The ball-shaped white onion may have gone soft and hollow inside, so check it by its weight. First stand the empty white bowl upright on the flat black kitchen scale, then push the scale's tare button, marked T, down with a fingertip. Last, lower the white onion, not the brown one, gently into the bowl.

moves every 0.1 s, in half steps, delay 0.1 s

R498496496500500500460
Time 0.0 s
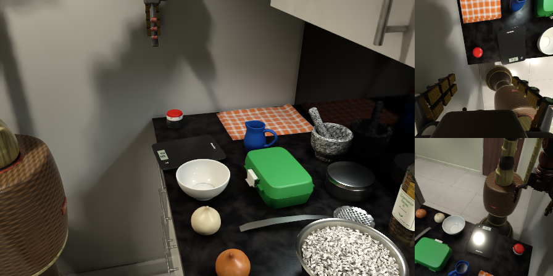C529 R456575544500600500515500401132e374486479

R500500488500502500460
R505506474503504499460
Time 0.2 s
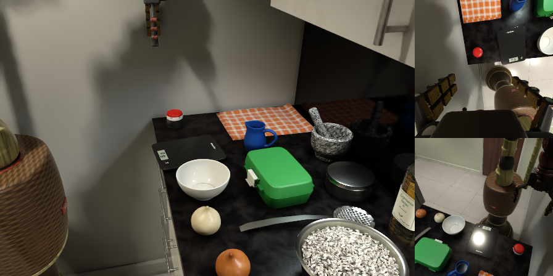C529 R456575544500600500515500401132e374486479

R510516452506506499500
R517522427508510498500
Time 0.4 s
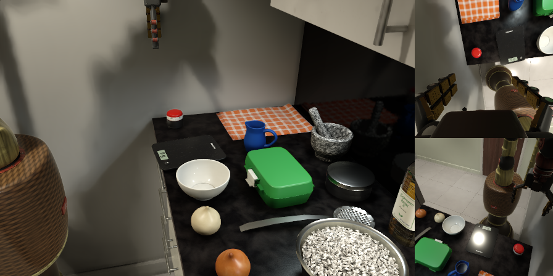C529 R457577541500600501513501401130e374486478

R523530410508514498460
R526534402508516498460
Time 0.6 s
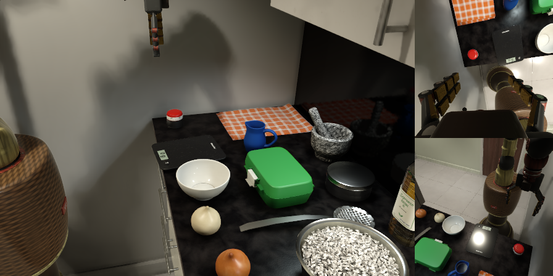C529 R459580532500600504509504401115e373485474

R527536400508516498460
R527536400508516498460
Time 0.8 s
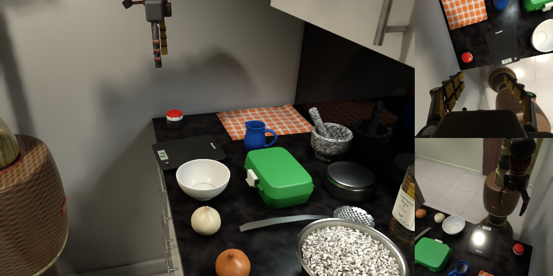C529 R462584522501600508503508400097e372485470

R527536400507516497460
R525538399507516497460
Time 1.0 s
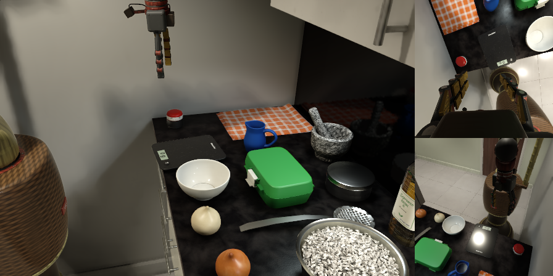C529 R465588511502599511497512401078e371485467

R525536399507516497462
R526536398508516498500
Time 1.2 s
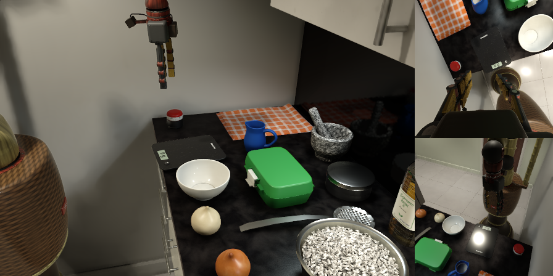C529 R468593501504599514491515401060e371485464

R526538398508516498500
R528538399507516497500
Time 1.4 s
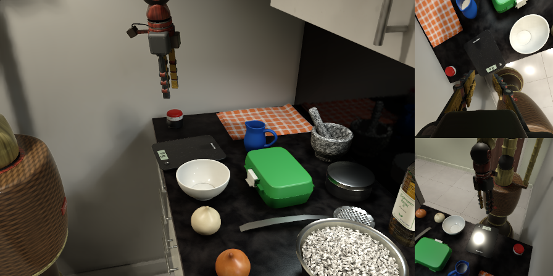C529 R471597490505598518485518403042e373486461

R527538400507516497500
R526540402507516500500
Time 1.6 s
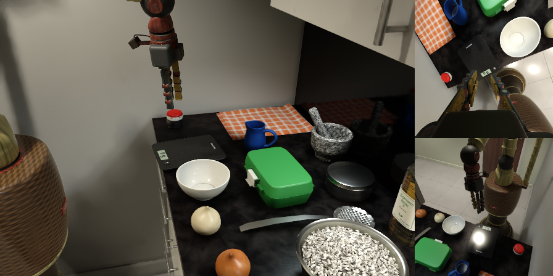C529 R475601479507598520480521404036e375487459

R526540402508516498500
R526544402507516497500
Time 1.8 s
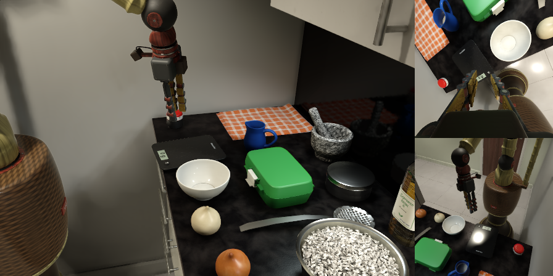C529 R478606469508597524474525407036e378488456

R525546404507516497500
R526548405507516497500
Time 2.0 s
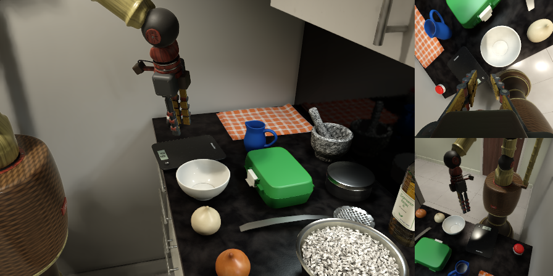C529 R481611458510596526469528409036e382490452

R526552409507514497500
R523554417506512499500
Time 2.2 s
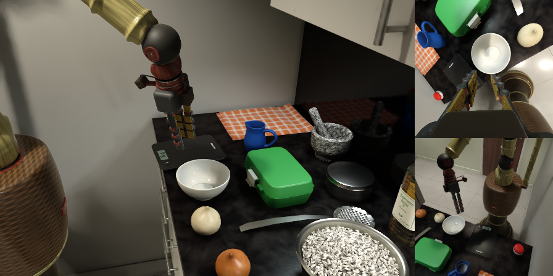C529 R484617448512595528464531412036e387493448

R520552429503508499500
R515546445
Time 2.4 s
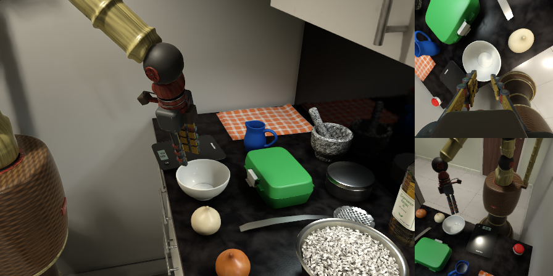C529 R486623439513594530461533414036e392496443

R508536462
R504522479
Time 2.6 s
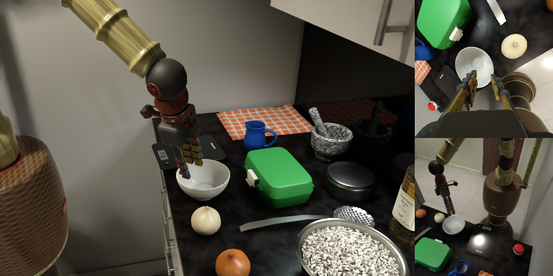C529 R488628434513594531460533415036e397499440

R501510491
R498502499
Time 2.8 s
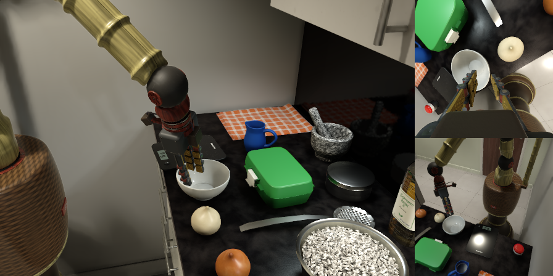C529 R488630432514594530460533415036e399501438

R497498501
hold
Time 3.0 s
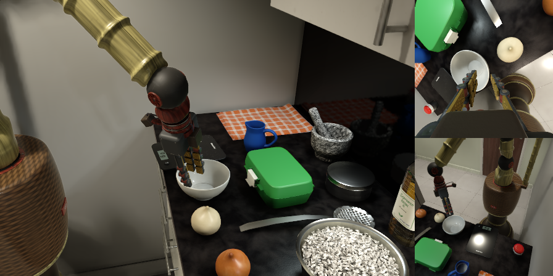C529 R488631431514594530460533414036e399501438

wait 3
R496494502
R495492504
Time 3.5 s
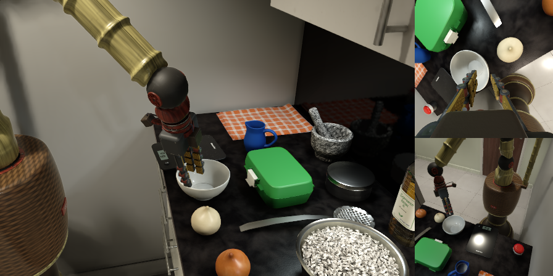C529 R488631431514594530460533414036e399501438

hold
hold
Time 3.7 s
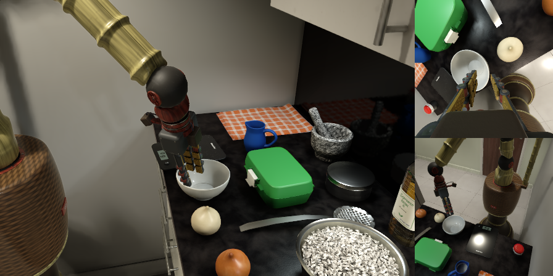C529 R488630432514594530460533414036e399501438

R499498502
hold
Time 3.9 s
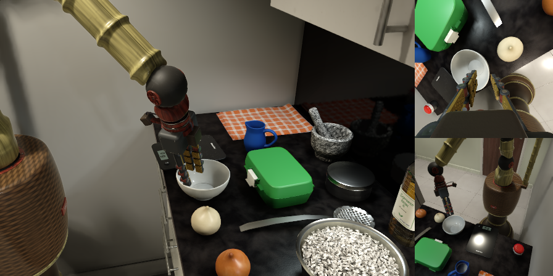C529 R488630432514594530460533414036e399501438

R499506502
R498518503
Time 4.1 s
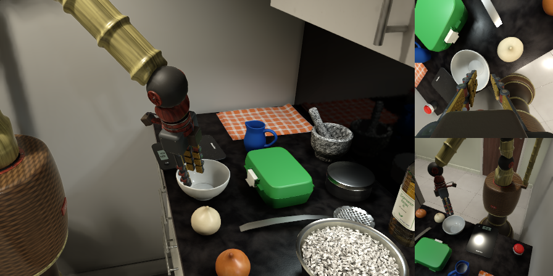C529 R488630432514594530460533414036e399501438

R498536503
R499546504
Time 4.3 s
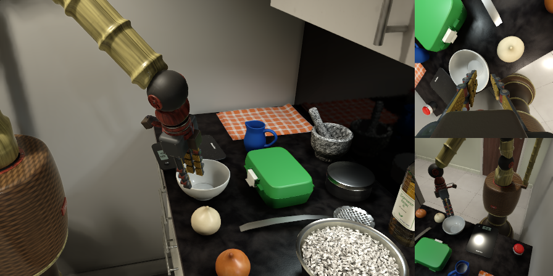C529 R488633432514594530460533414036e400502438

R498546506
R498538506
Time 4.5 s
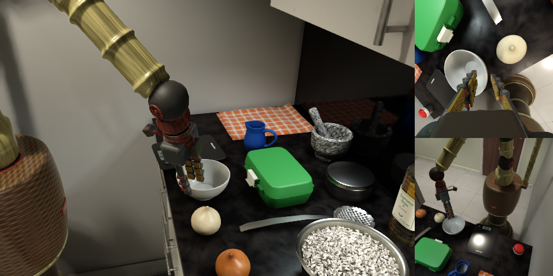C529 R489639432514594530460533414036e402504437

R498524503
R499512502
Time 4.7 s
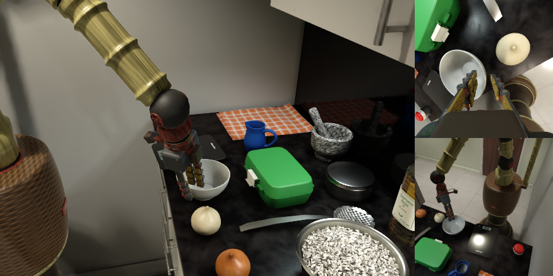C529 R489643433513594530460533414036e405506437

R496504502
R496500502
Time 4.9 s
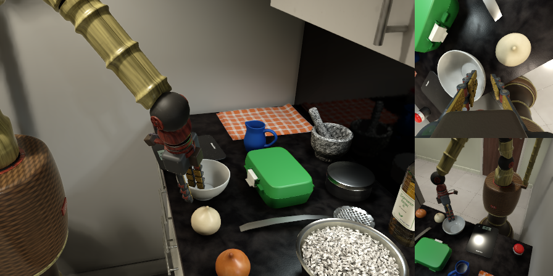C529 R489644433514594530460533414036e405507436

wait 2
R499498502500500500464
hold
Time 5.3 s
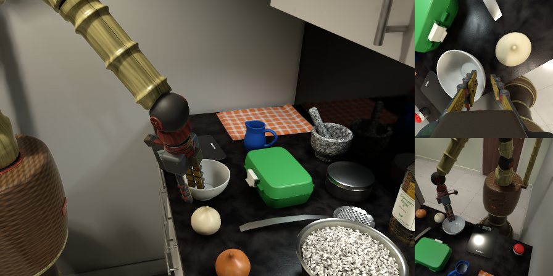C529 R489645433514594530460533414036e405507436

hold
R496496502
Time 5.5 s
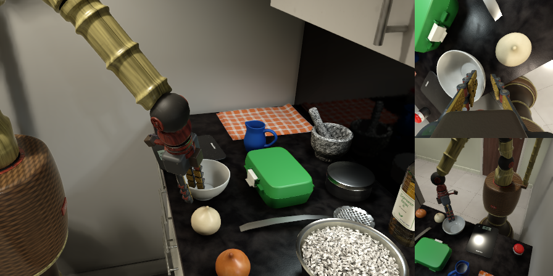C529 R489645433514594530460533414035e406507436

hold
hold
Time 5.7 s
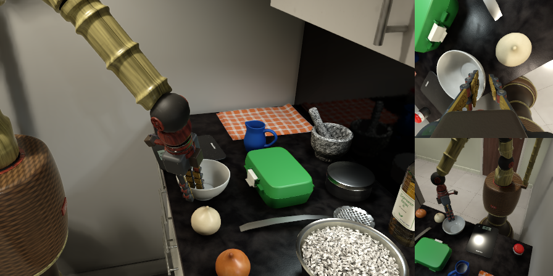C529 R489645433514594530460533414022e406507436

hold
hold
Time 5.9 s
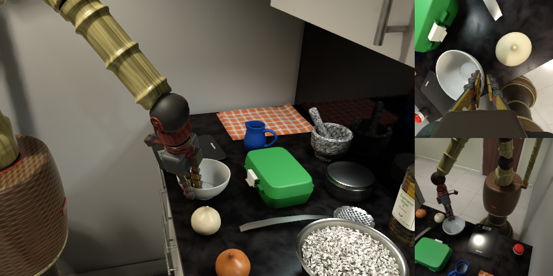C529 R489645433514594530460533414014e406507436

hold
hold
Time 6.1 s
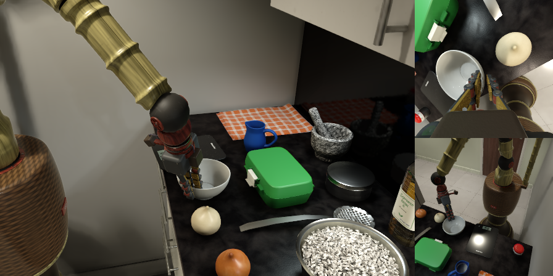C529 R489645433514594530460533414014e406507436

R497490501
R499478502
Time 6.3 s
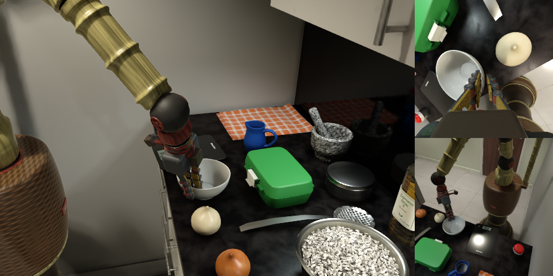C529 R489645433514594530460533414014e406507436

R498458513501496498500
R496438528501490498500
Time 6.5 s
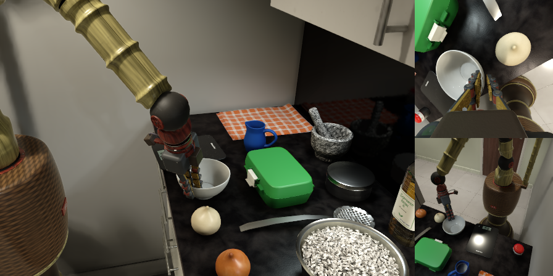C529 R489643433513595529460532414014e405507437

R495432552501486498500
R496444576501480498500
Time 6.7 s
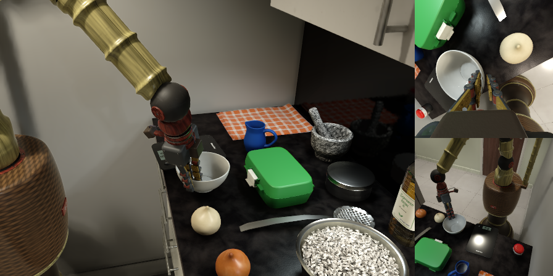C529 R489638435513595530463532413014e402504439

R495464595502478501500
R496480600502476501500
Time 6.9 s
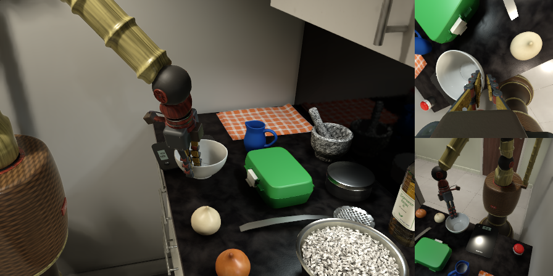C529 R488632443511595530469532410014e400501443

R496488600503476499500
R494494601504476498500
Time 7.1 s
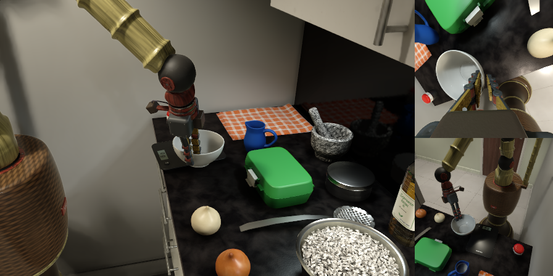C529 R488630454507595530477531408014e400500447

R491498597504478498500
R493504591503480499500
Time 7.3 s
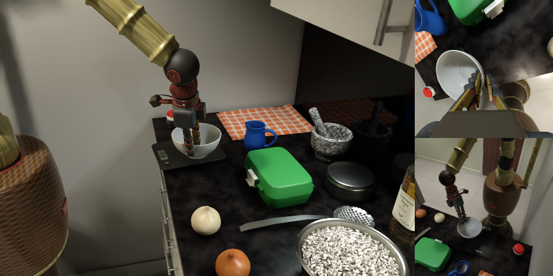C529 R488630465505595531485531406014e400500451

R496510576503482499500
R498516558504488501500
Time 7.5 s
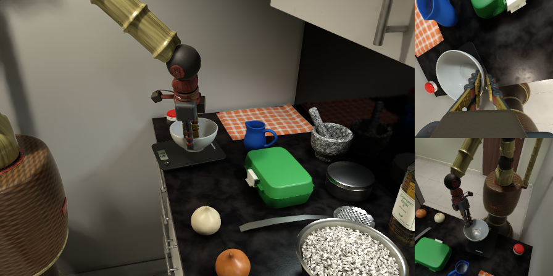C529 R487631475503595531493531405014e401501455

R498518537504494501500
R498516518
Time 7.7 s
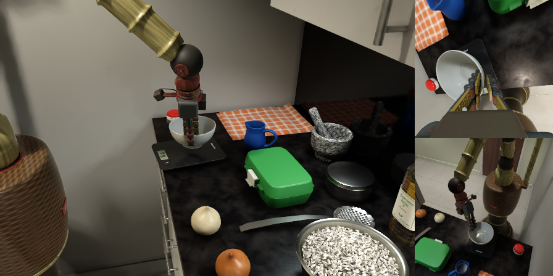C529 R487633482501595532497532405014e403502458

R498508503
R497502498
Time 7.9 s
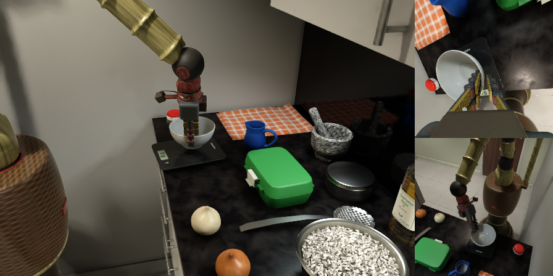C529 R487635485500595532498532405014e404503459

hold
hold
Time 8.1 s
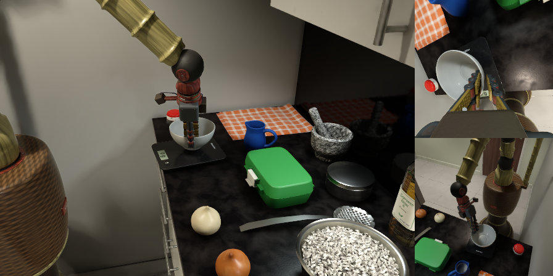C529 R487636485500595532498532405014e405503459

R499494497503500499500
hold
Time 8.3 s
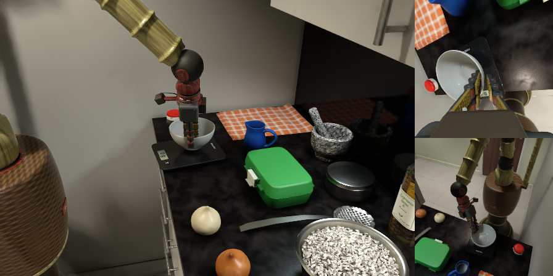C529 R487636485500595532498532405014e405503459

hold
R497502498
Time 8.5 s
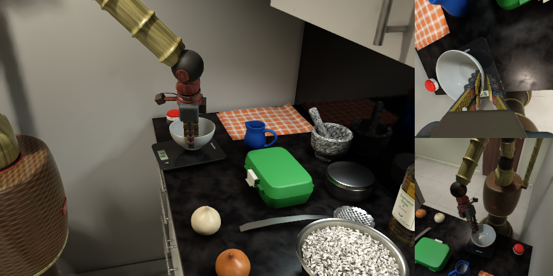C529 R487636484501595533498533405014e405503459

R498510496
R497514493
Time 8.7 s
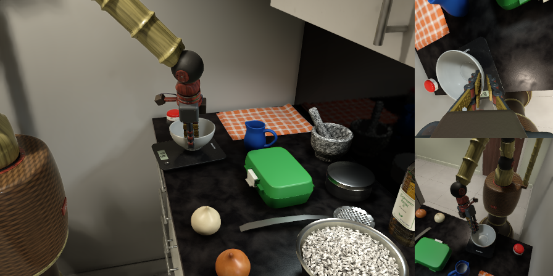C529 R487637484501595533498533405014e405504459

R499512494
R499508494
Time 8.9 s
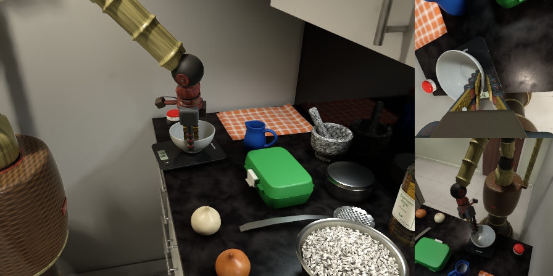C529 R487639484500595533498533405014e406505458

R498502496
R498498496
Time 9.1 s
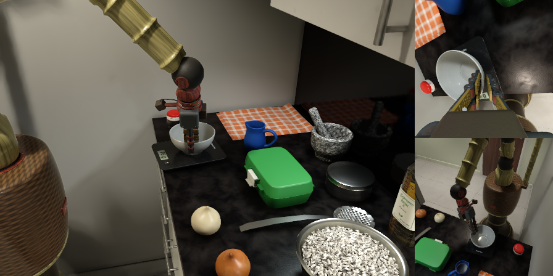C529 R487640483500594533498533406014e407505458

hold
hold
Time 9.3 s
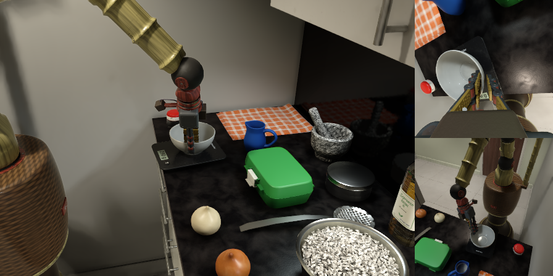C529 R487640483501594533498533406014e407505458

R496500499500500500540
R493498500500500500540
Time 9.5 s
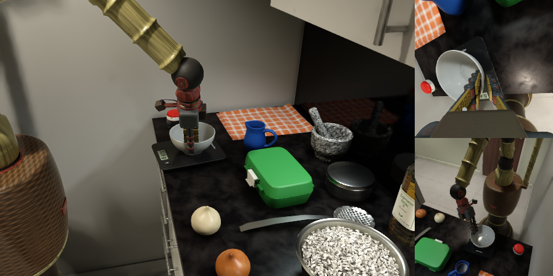C529 R487640483501594533498533406014e407505458

R493498500500500500540
R496498499500500500540
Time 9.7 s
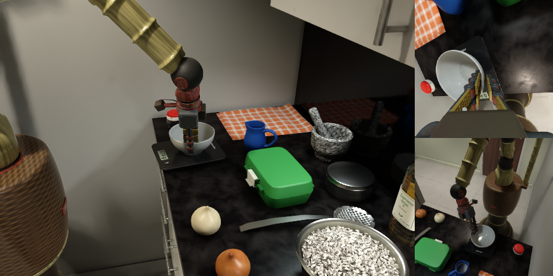C529 R486640483501594533498533406014e406505458

R497498498500500500540
R497498498500500500540
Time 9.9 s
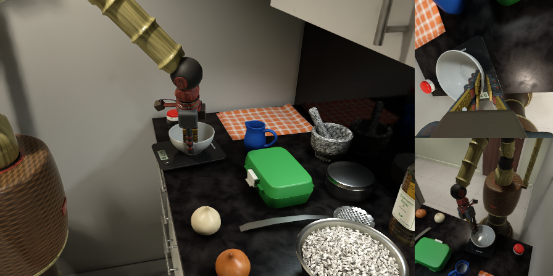C529 R486640483501594533498533406014e406505458

R496488495500500500540
R495474492498498499540
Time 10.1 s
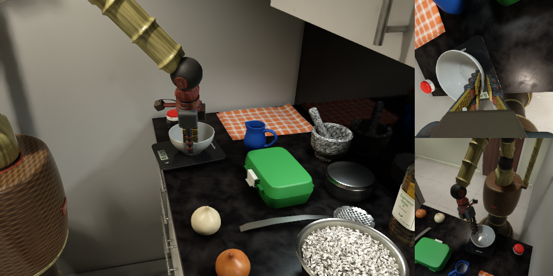C529 R486640483500594533498533406015e406505458

R486454493497492498540
R468444498492486497540
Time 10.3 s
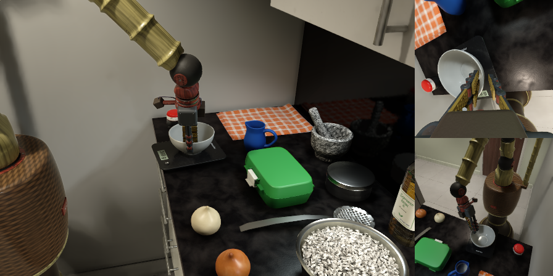C529 R486637482501595532499532405028e405504458

R441456517487480498540
R422478535484476499540
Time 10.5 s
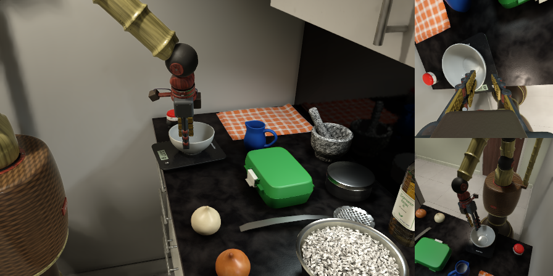C529 R482631483500596529505529404046e400500458

R417502546484472499540
R423520545484472499538
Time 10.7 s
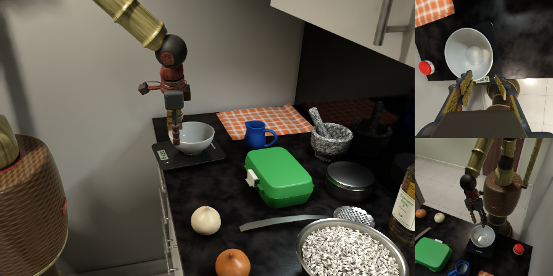C529 R473630487498597523514523404064e394497461

R447546530484474499500
R471564515487478498500
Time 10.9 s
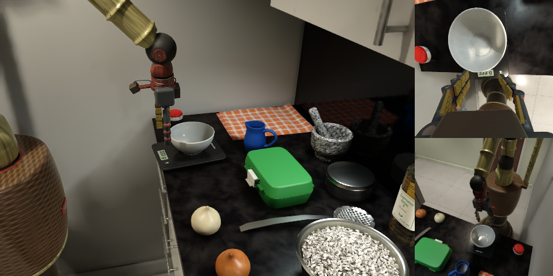C529 R465633492497599516525517405081e390496464

R489564502493488500500
R495550497
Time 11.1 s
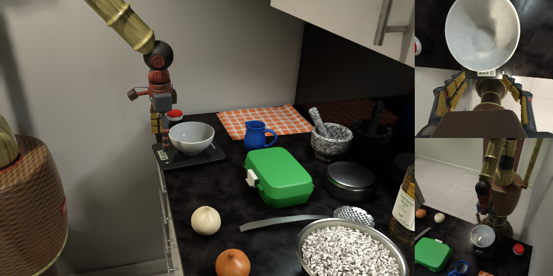C529 R463641493496599511532512406097e392498467

R498532496
R495520497
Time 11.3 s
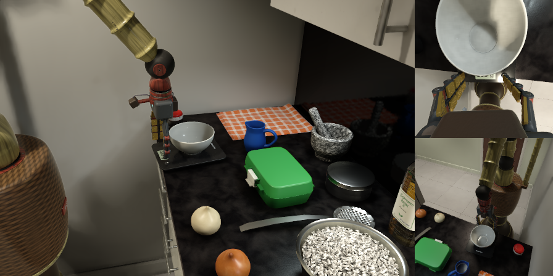C529 R463646493496599511532512406097e395500468

hold
R498498499
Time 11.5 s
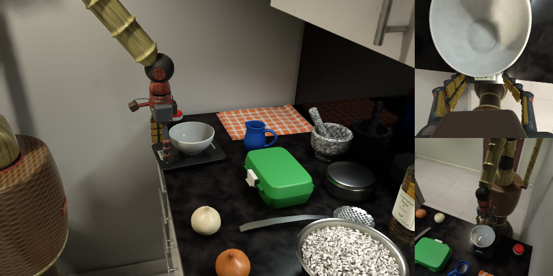C529 R463648493496599511532512406097e397501469

hold
hold
hold
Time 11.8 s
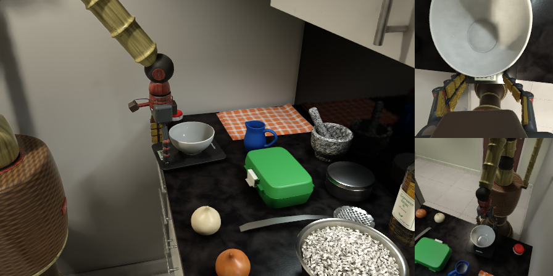C529 R463648493496599511532512406097e397501469

hold
R498498496
R499498494
R499496494500498500500
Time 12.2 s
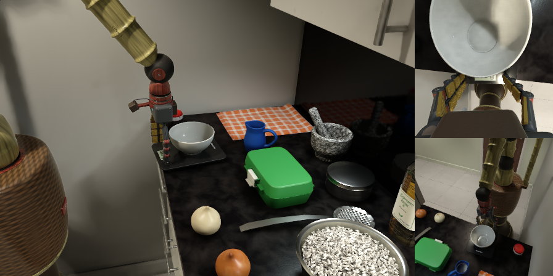C529 R463648493496599511532512406097e397501469

hold
hold
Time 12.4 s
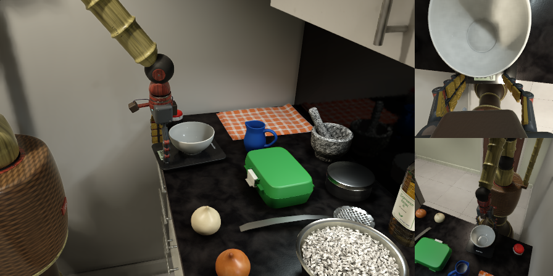C529 R463648493496599511532512406097e397502468

hold
R498500499
R498504499
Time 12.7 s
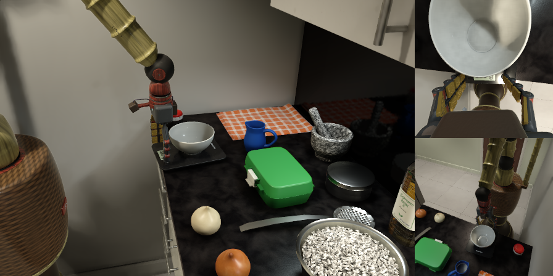C529 R463648493496599511533512406097e397501468

R499506502
R500506500
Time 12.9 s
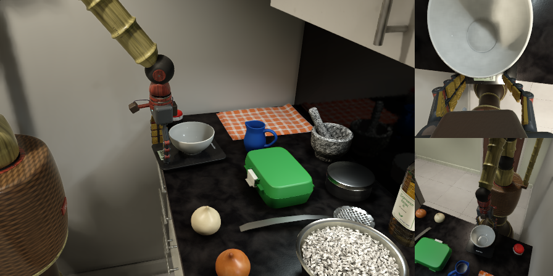C529 R463649493496599511533512406097e397502469

R498506499
R497508498
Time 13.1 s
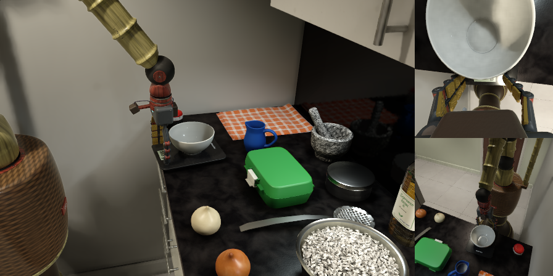C529 R463650493496599511533512406097e398502469

R498510499
R498496499
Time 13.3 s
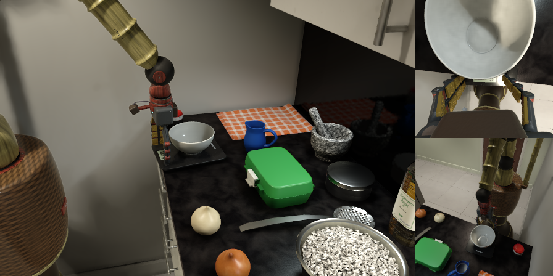C529 R463650493496599511533511406098e398503469

hold
hold
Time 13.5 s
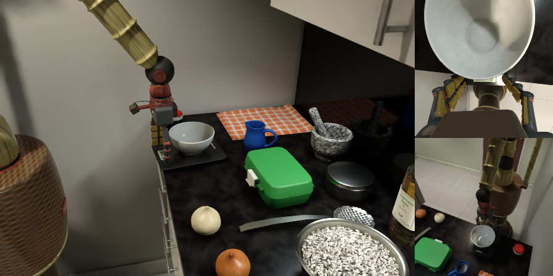C529 R463650493496599510533511406097e398503469

hold
hold
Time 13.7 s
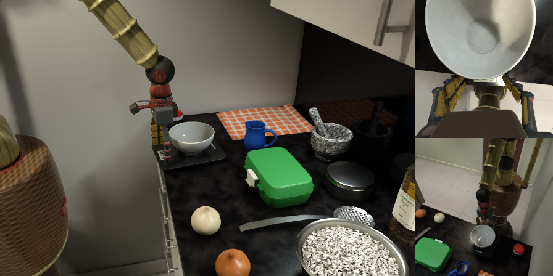C529 R463650493496599510533511406097e398502469

hold
R497482498
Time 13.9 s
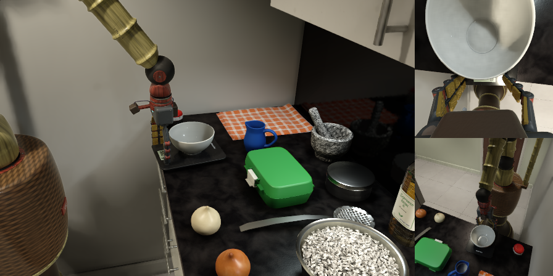C529 R463650493496599511533511406097e398502469

R497468498
R497472498
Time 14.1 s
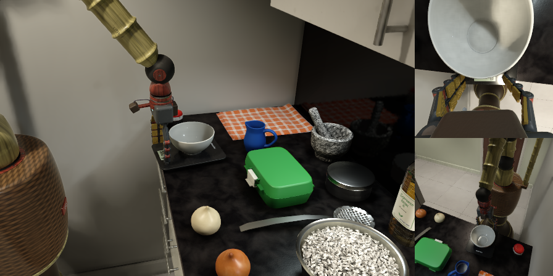C529 R463648493496599511533512406097e397502469

hold
hold
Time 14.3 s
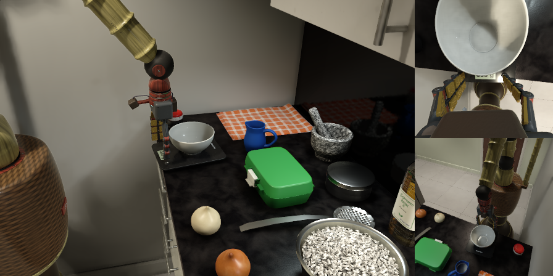C529 R463646493496599511533512406097e395500468

hold
hold
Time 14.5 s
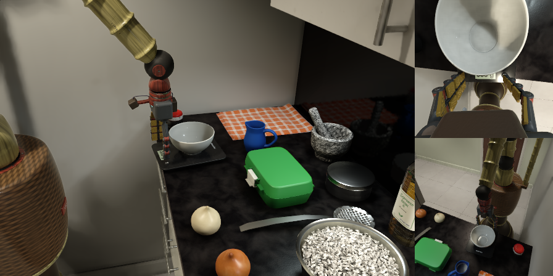C529 R463646493496599511533512406097e395500468

R497486486
R497474472
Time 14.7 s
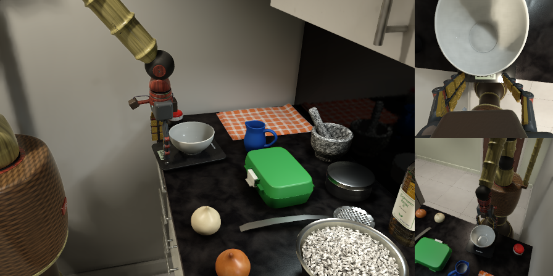C529 R463646493496599511533512406097e396500468

R500458450
R504448428498500499500
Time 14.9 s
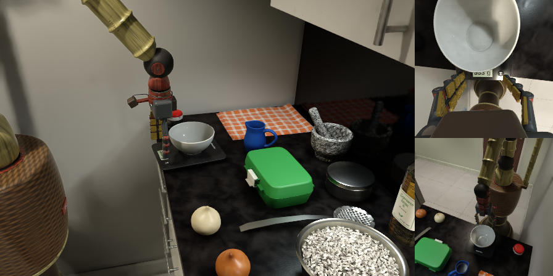C529 R463643489496599511533512406097e394499467

R512446412497500498500
R520450403496500499500
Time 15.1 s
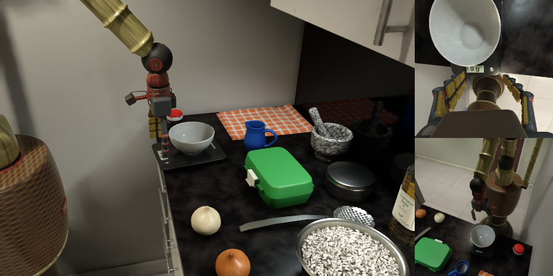C529 R464637481497599511533511406097e391497463

R530460400496500499500
R538468398494500498500
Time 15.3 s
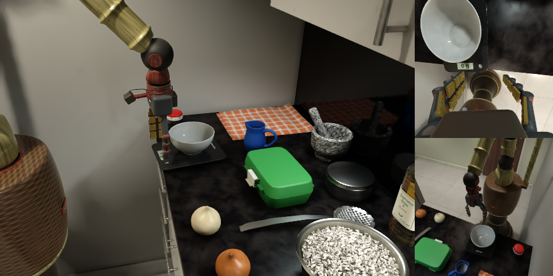C529 R466632471497599510533510406097e389495460

R545478398494500498500
R549486400494502498500
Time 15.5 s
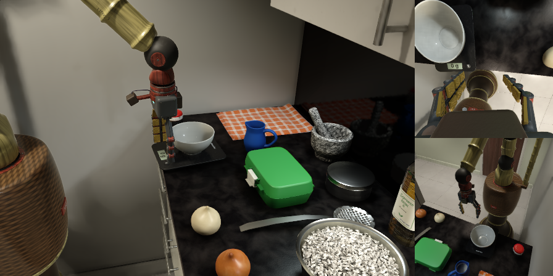C529 R471629460498600508533509406097e389495456

R553492401492502497500
R553496401492500497500
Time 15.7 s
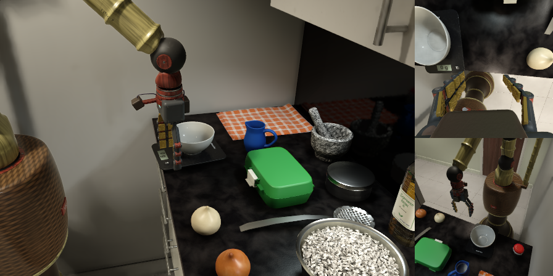C529 R476629450498600507532507406097e393496453

R555498402492500497500
R556500403494500498500
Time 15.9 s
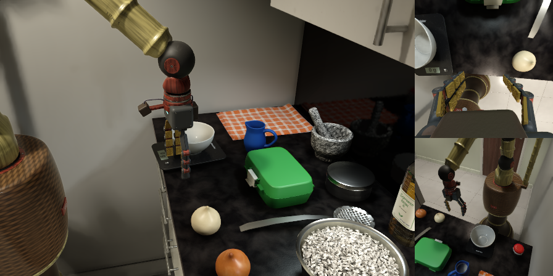C529 R482629439499600505533505406097e397498449

R554502406494500498500
R549504410494500498500
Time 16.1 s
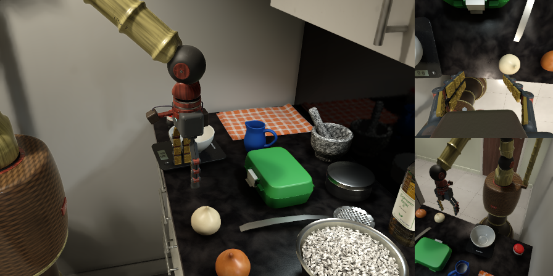C529 R488629429499600504532504405097e402500445

R539504425494500498500
R531506441495500497500
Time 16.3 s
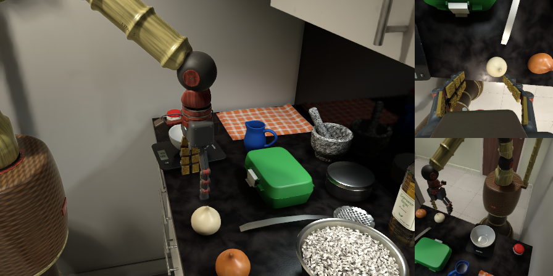C529 R494629420499600502533502405097e406503441

R519508460
R511506476
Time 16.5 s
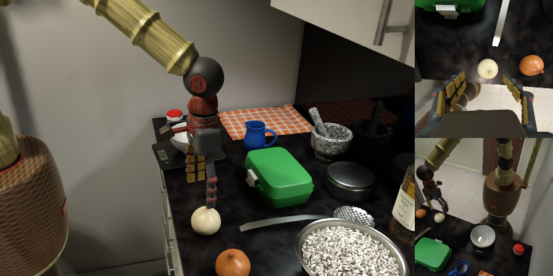C529 R497631414499600501533501405097e409506439

R502500489
R498498499
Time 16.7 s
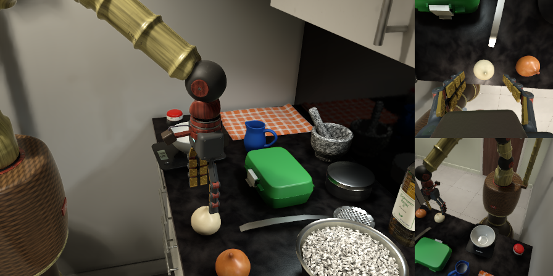C529 R498632412500600501533501405097e411507437

hold
hold
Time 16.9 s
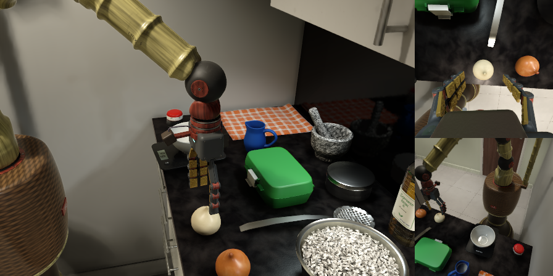C529 R498632412500600500533500405097e411507437

R499496502
hold
R498496503
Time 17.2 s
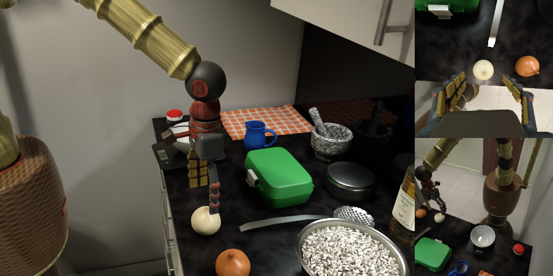C529 R498632412500600500533500405097e411507437

R498496506
hold
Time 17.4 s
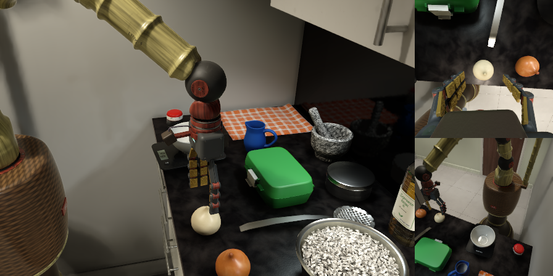C529 R498632412500600500533500405097e411507437

hold
hold
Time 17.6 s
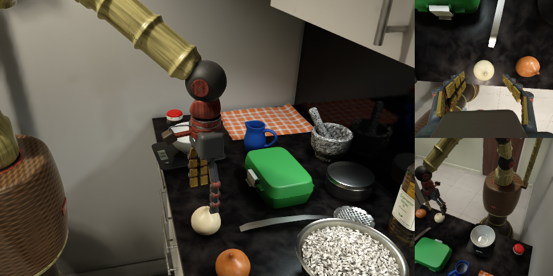C529 R498632412500600500533500405097e411507437

R497508501
R497522501
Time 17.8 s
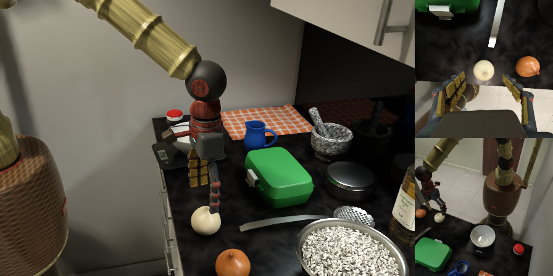C529 R498632412500600500533500405097e411507437

R496544502
R498556503
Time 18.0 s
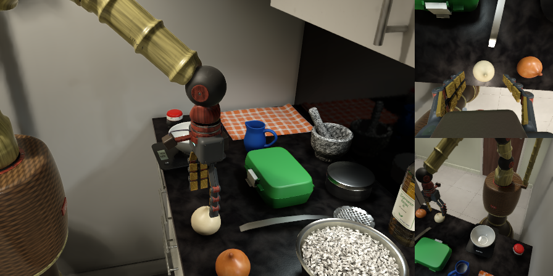C529 R498635412500600500533500405097e412508437

R498558503
R498546503
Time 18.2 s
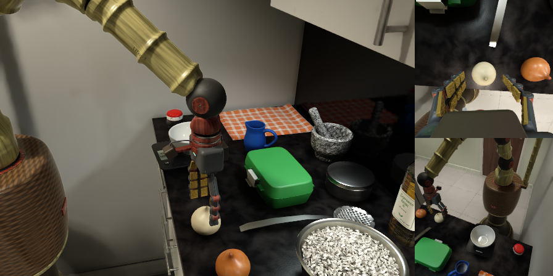C529 R498642412500600500533501405097e414511436

R496530502
R496518502
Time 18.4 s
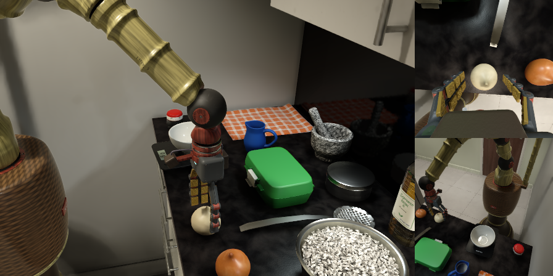C529 R498647412500600500533500405097e416514436

hold
R497498501
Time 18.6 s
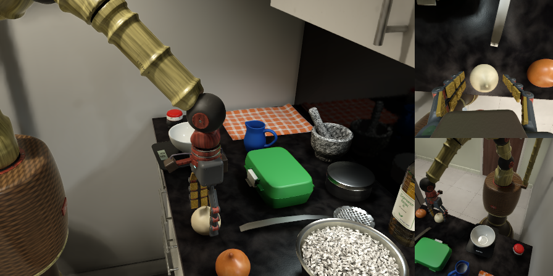C529 R498649412500600500533500405097e417515436

hold
hold
R499496502500500500472
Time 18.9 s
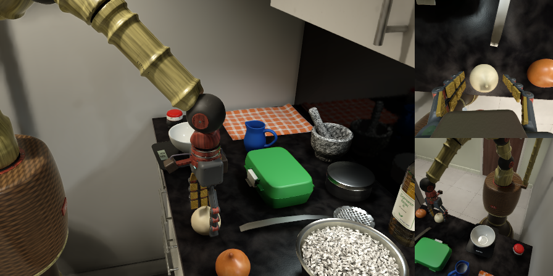C529 R498649412500600500533500405097e417515436

hold
hold
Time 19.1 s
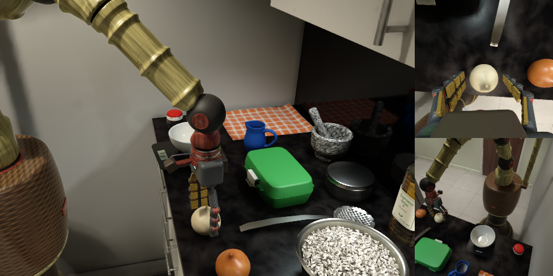C529 R498649412500600500533500405097e417515436

R496496502
hold
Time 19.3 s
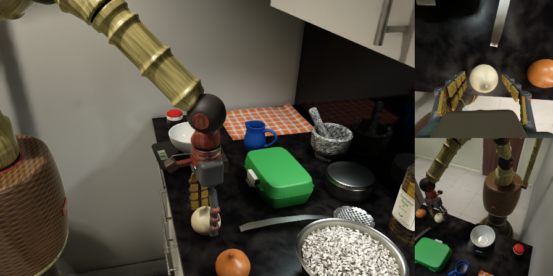C529 R498649412500600500533500405089e417515436

hold
hold
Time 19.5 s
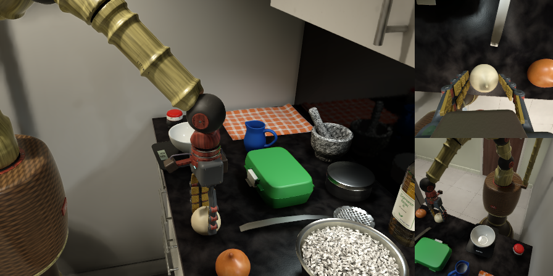C529 R498649412500600500533500405073e417515436

R497496501500500500496
R497494501
R499482502
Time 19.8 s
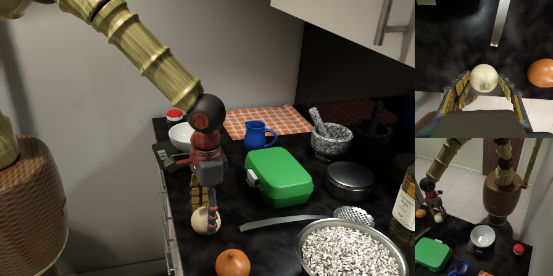C529 R498649412500600500533500405071e417515436

R498462503
R497430512
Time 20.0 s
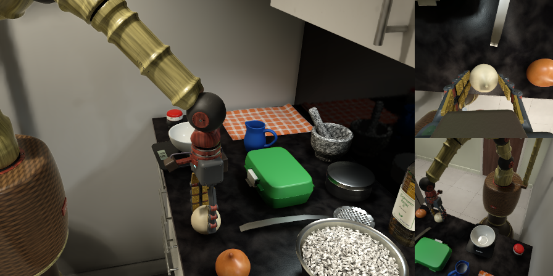C529 R498647412500600500533500405071e417514436

R495408523
R490400544
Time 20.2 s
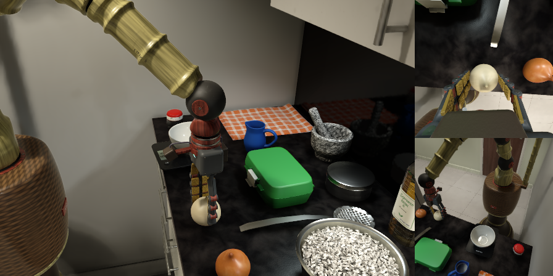C529 R498639414500600500533500405071e414511437

R488410566
R488430588
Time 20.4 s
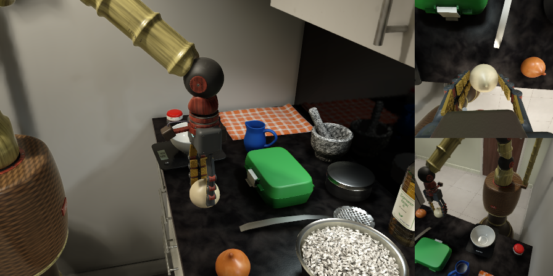C529 R497629419500600500533500405071e410506440

R488450602
R485472610
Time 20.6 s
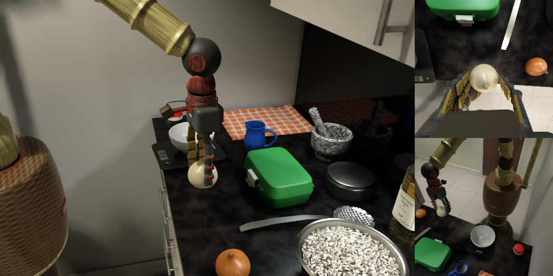C529 R496623429500600500533500405071e406502444

R486484613
R483494613
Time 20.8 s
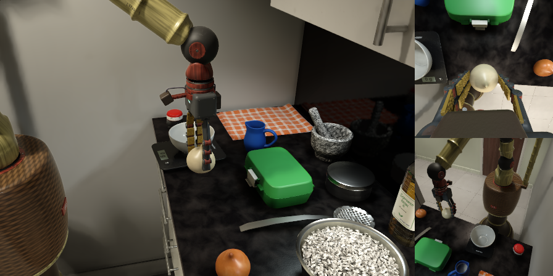C529 R494621440500600500533500405071e403500449

R483496613
R483498613
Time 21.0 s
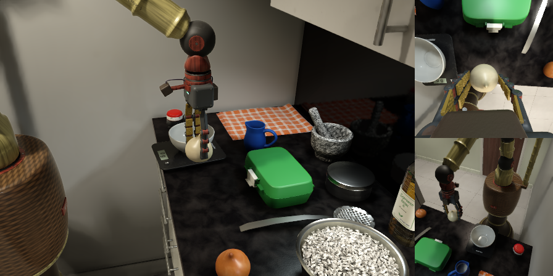C529 R493620453500600499533500405071e401498454

R485494614
R485496614
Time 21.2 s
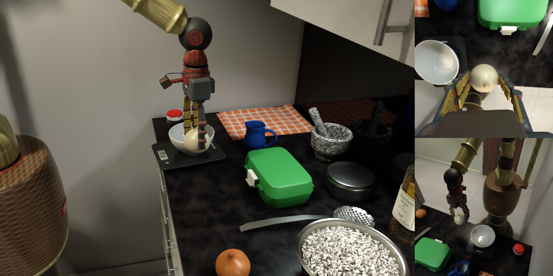C529 R491620465500600499532499405071e400498458

R484500612
R484504609
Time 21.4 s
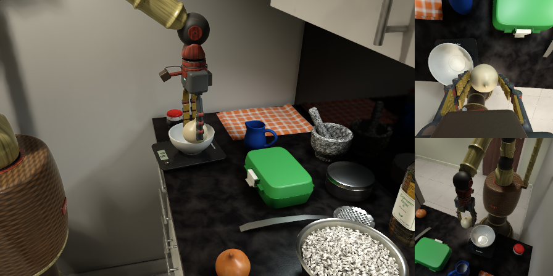C529 R490620477500600499532499405071e399498463

R485506603
R487512585
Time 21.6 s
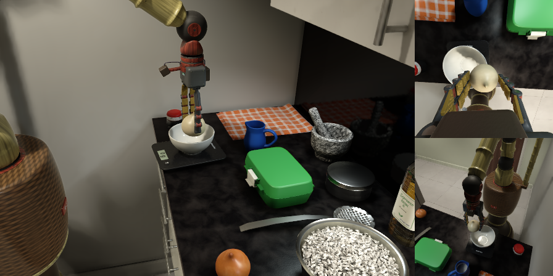C529 R488621489500600499533499405071e399498468

R490516563
R493520536
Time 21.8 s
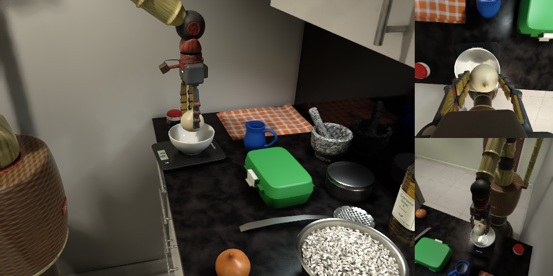C529 R487623498500600499533499405071e400499472

R496518517
hold
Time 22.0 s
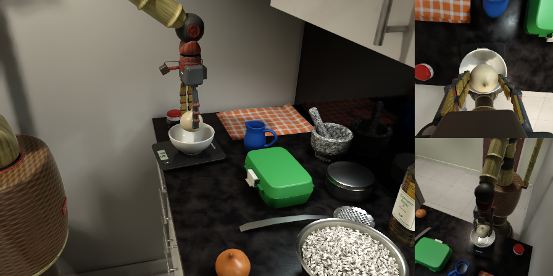C529 R487626502500600500533500405071e401500474

R498500499
hold
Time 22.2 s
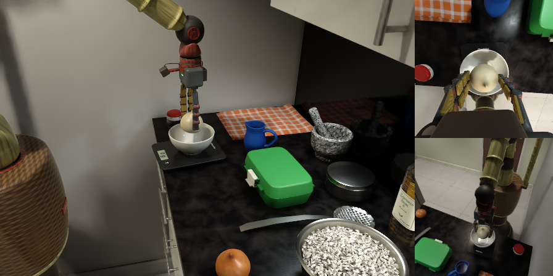C529 R487627502500600500533500405071e401501474

hold
hold
hold
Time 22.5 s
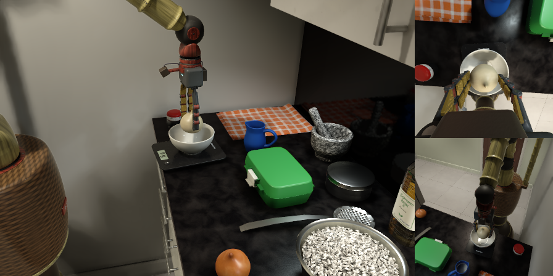C529 R487627502500600500533500405071e401501474

R499496494
hold
hold
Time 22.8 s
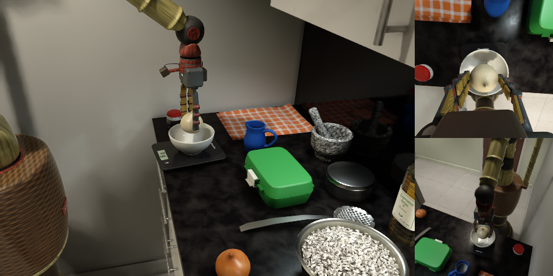C529 R487627502500600500533500405071e401501474

R498494496
hold
R498496496
R497506498
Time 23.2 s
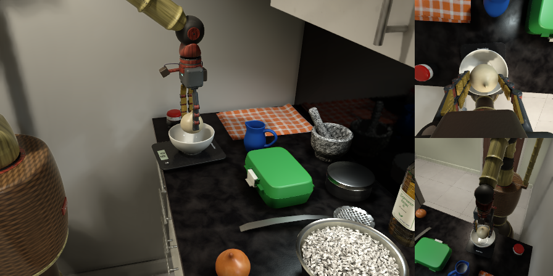C529 R487627501500600500533500405071e401501474

R497516498
R498530499
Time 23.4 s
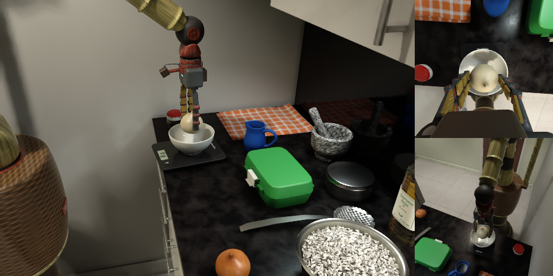C529 R487627501500600500533500405071e402501474

R499542497
R498544496
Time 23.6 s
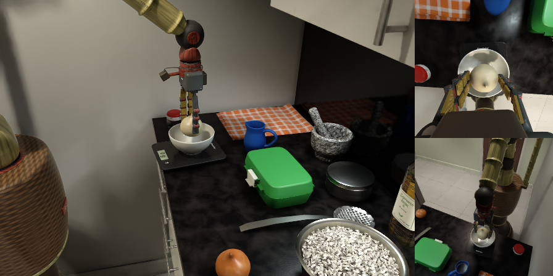C529 R487631501500600500533500405071e403502475

R498538496
R497530498
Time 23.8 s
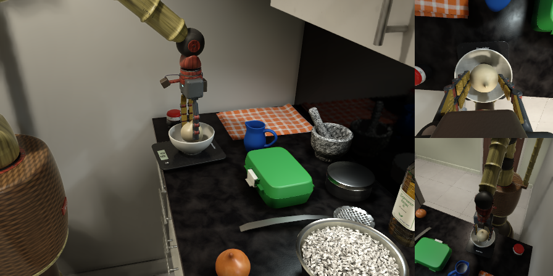C529 R487636501500600500533500405071e405505475

R497524498
R499514497
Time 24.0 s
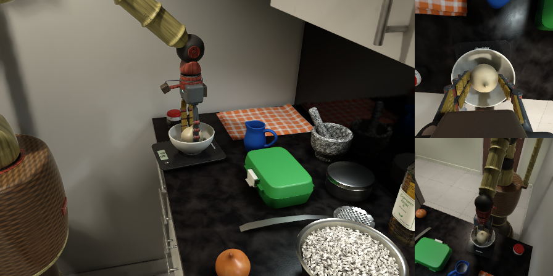C529 R487640501500600500533500405071e407506476

R499506497
hold
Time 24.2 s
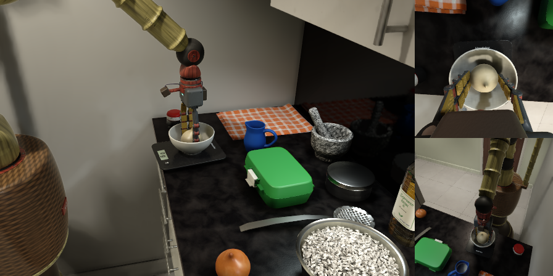C529 R487642501500600500533500405071e408507476

hold
R499496497
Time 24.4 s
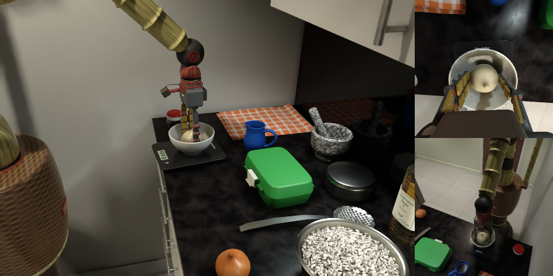C529 R487642501500600500533500405071e408507476

hold
hold
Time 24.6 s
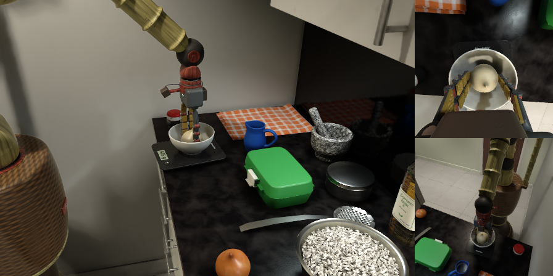C529 R487642501500600500533500405071e408507476

hold
R497496498500500500512
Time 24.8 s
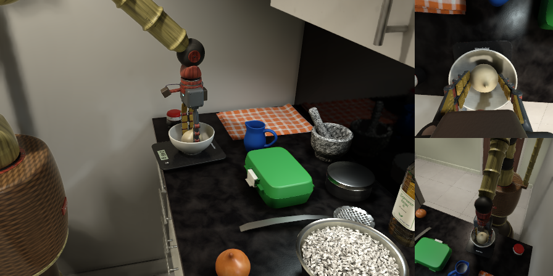C529 R487642501500600500533500405071e408507476

hold
hold
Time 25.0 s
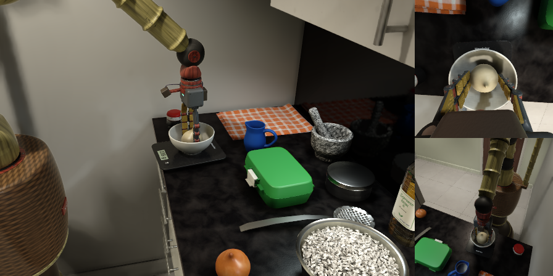C529 R487642501500600500533500405071e408507476

hold
hold
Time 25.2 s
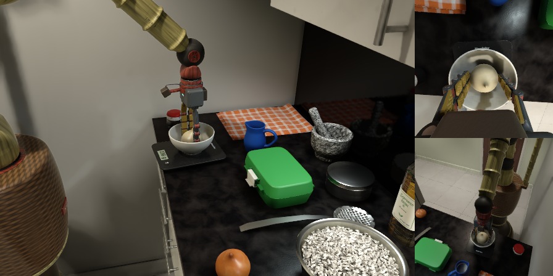C529 R487642501500600500533500405077e408507476

hold
hold
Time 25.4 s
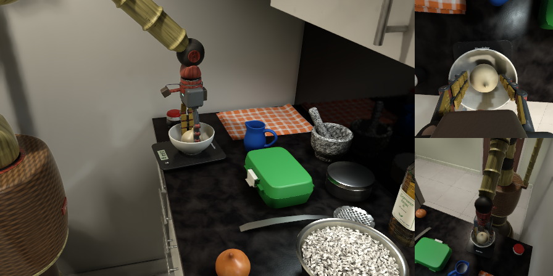C529 R487642501500600500533500405083e408507476

R498490499
R497480498
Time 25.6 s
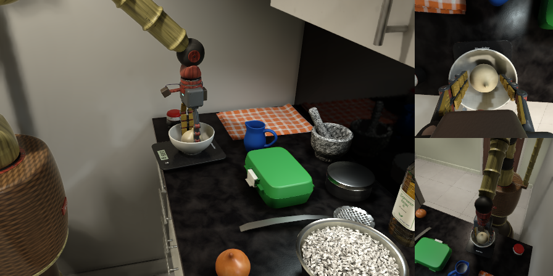C529 R487642501500600500533500405083e408507476

R497454498
R497426498
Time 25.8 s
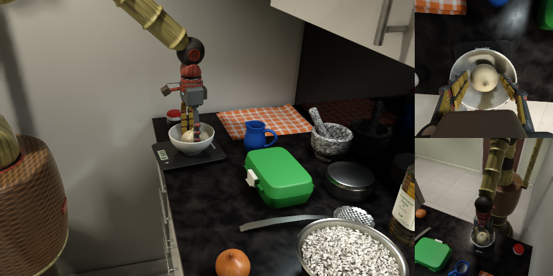C529 R487641501500600500533500405083e407506476

R495404497
R492396495500500500500
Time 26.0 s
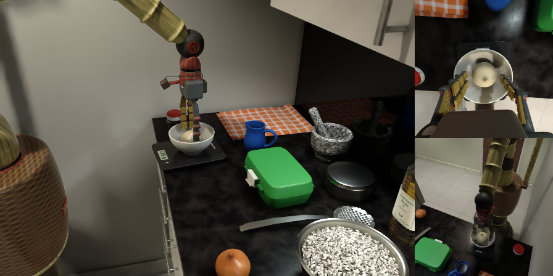C529 R487634501500600500533500405083e404503475

R480396490
R464406486
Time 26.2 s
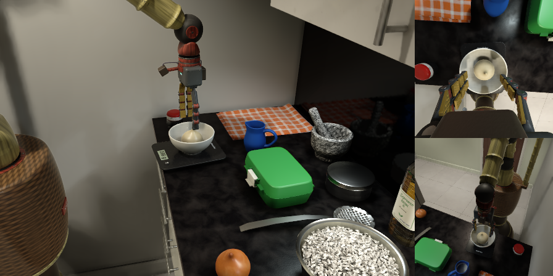C529 R486623501500600500533500405083e399499473

R456424483
R456442483
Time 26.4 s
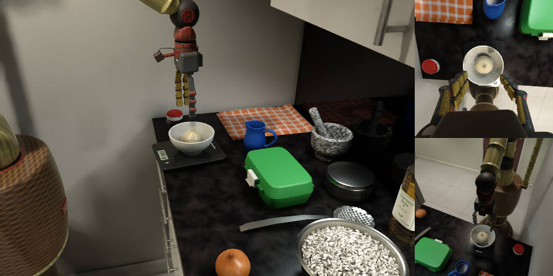C529 R483613500501600500533500405083e392494471

R464460486
R478474490
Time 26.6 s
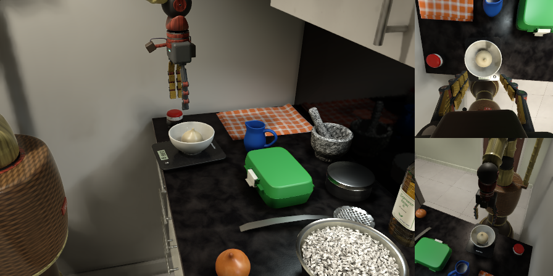C529 R478606498501600500533500405083e387491469

R487486494
hold
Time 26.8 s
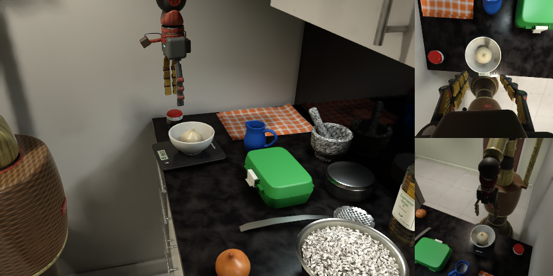C529 R475604497501600500533500405083e384490468

hold
hold
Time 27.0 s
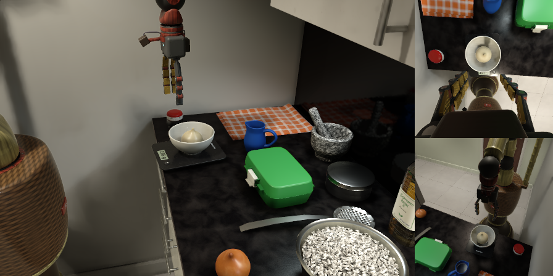C529 R475603497500600500533500405083e383490468

hold
hold
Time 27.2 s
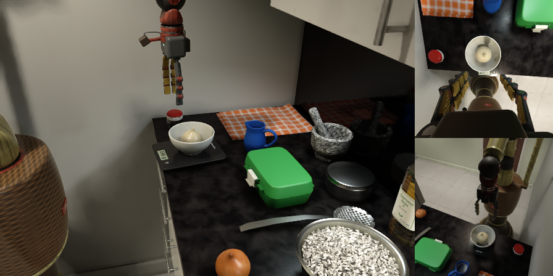C529 R475603497500600500533500405083e383490468

hold
hold
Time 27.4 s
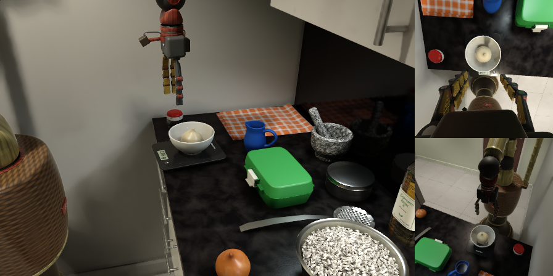C529 R475603497500600500533500405083e383490468

hold
hold
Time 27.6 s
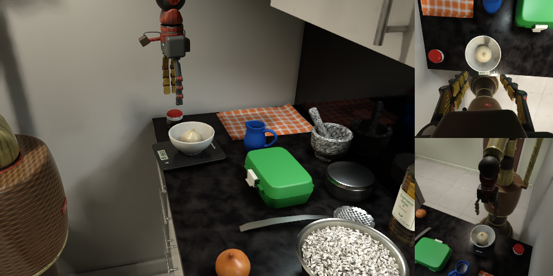C529 R475603497500600500533500405083e383490468

hold
hold
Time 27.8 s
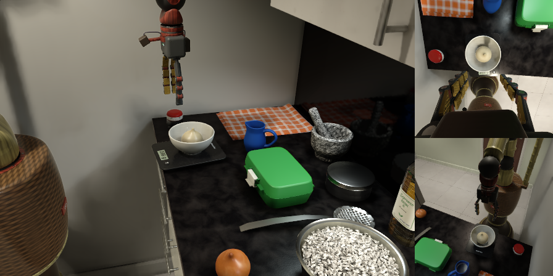C529 R475603497500600500533500405083e383490468

done
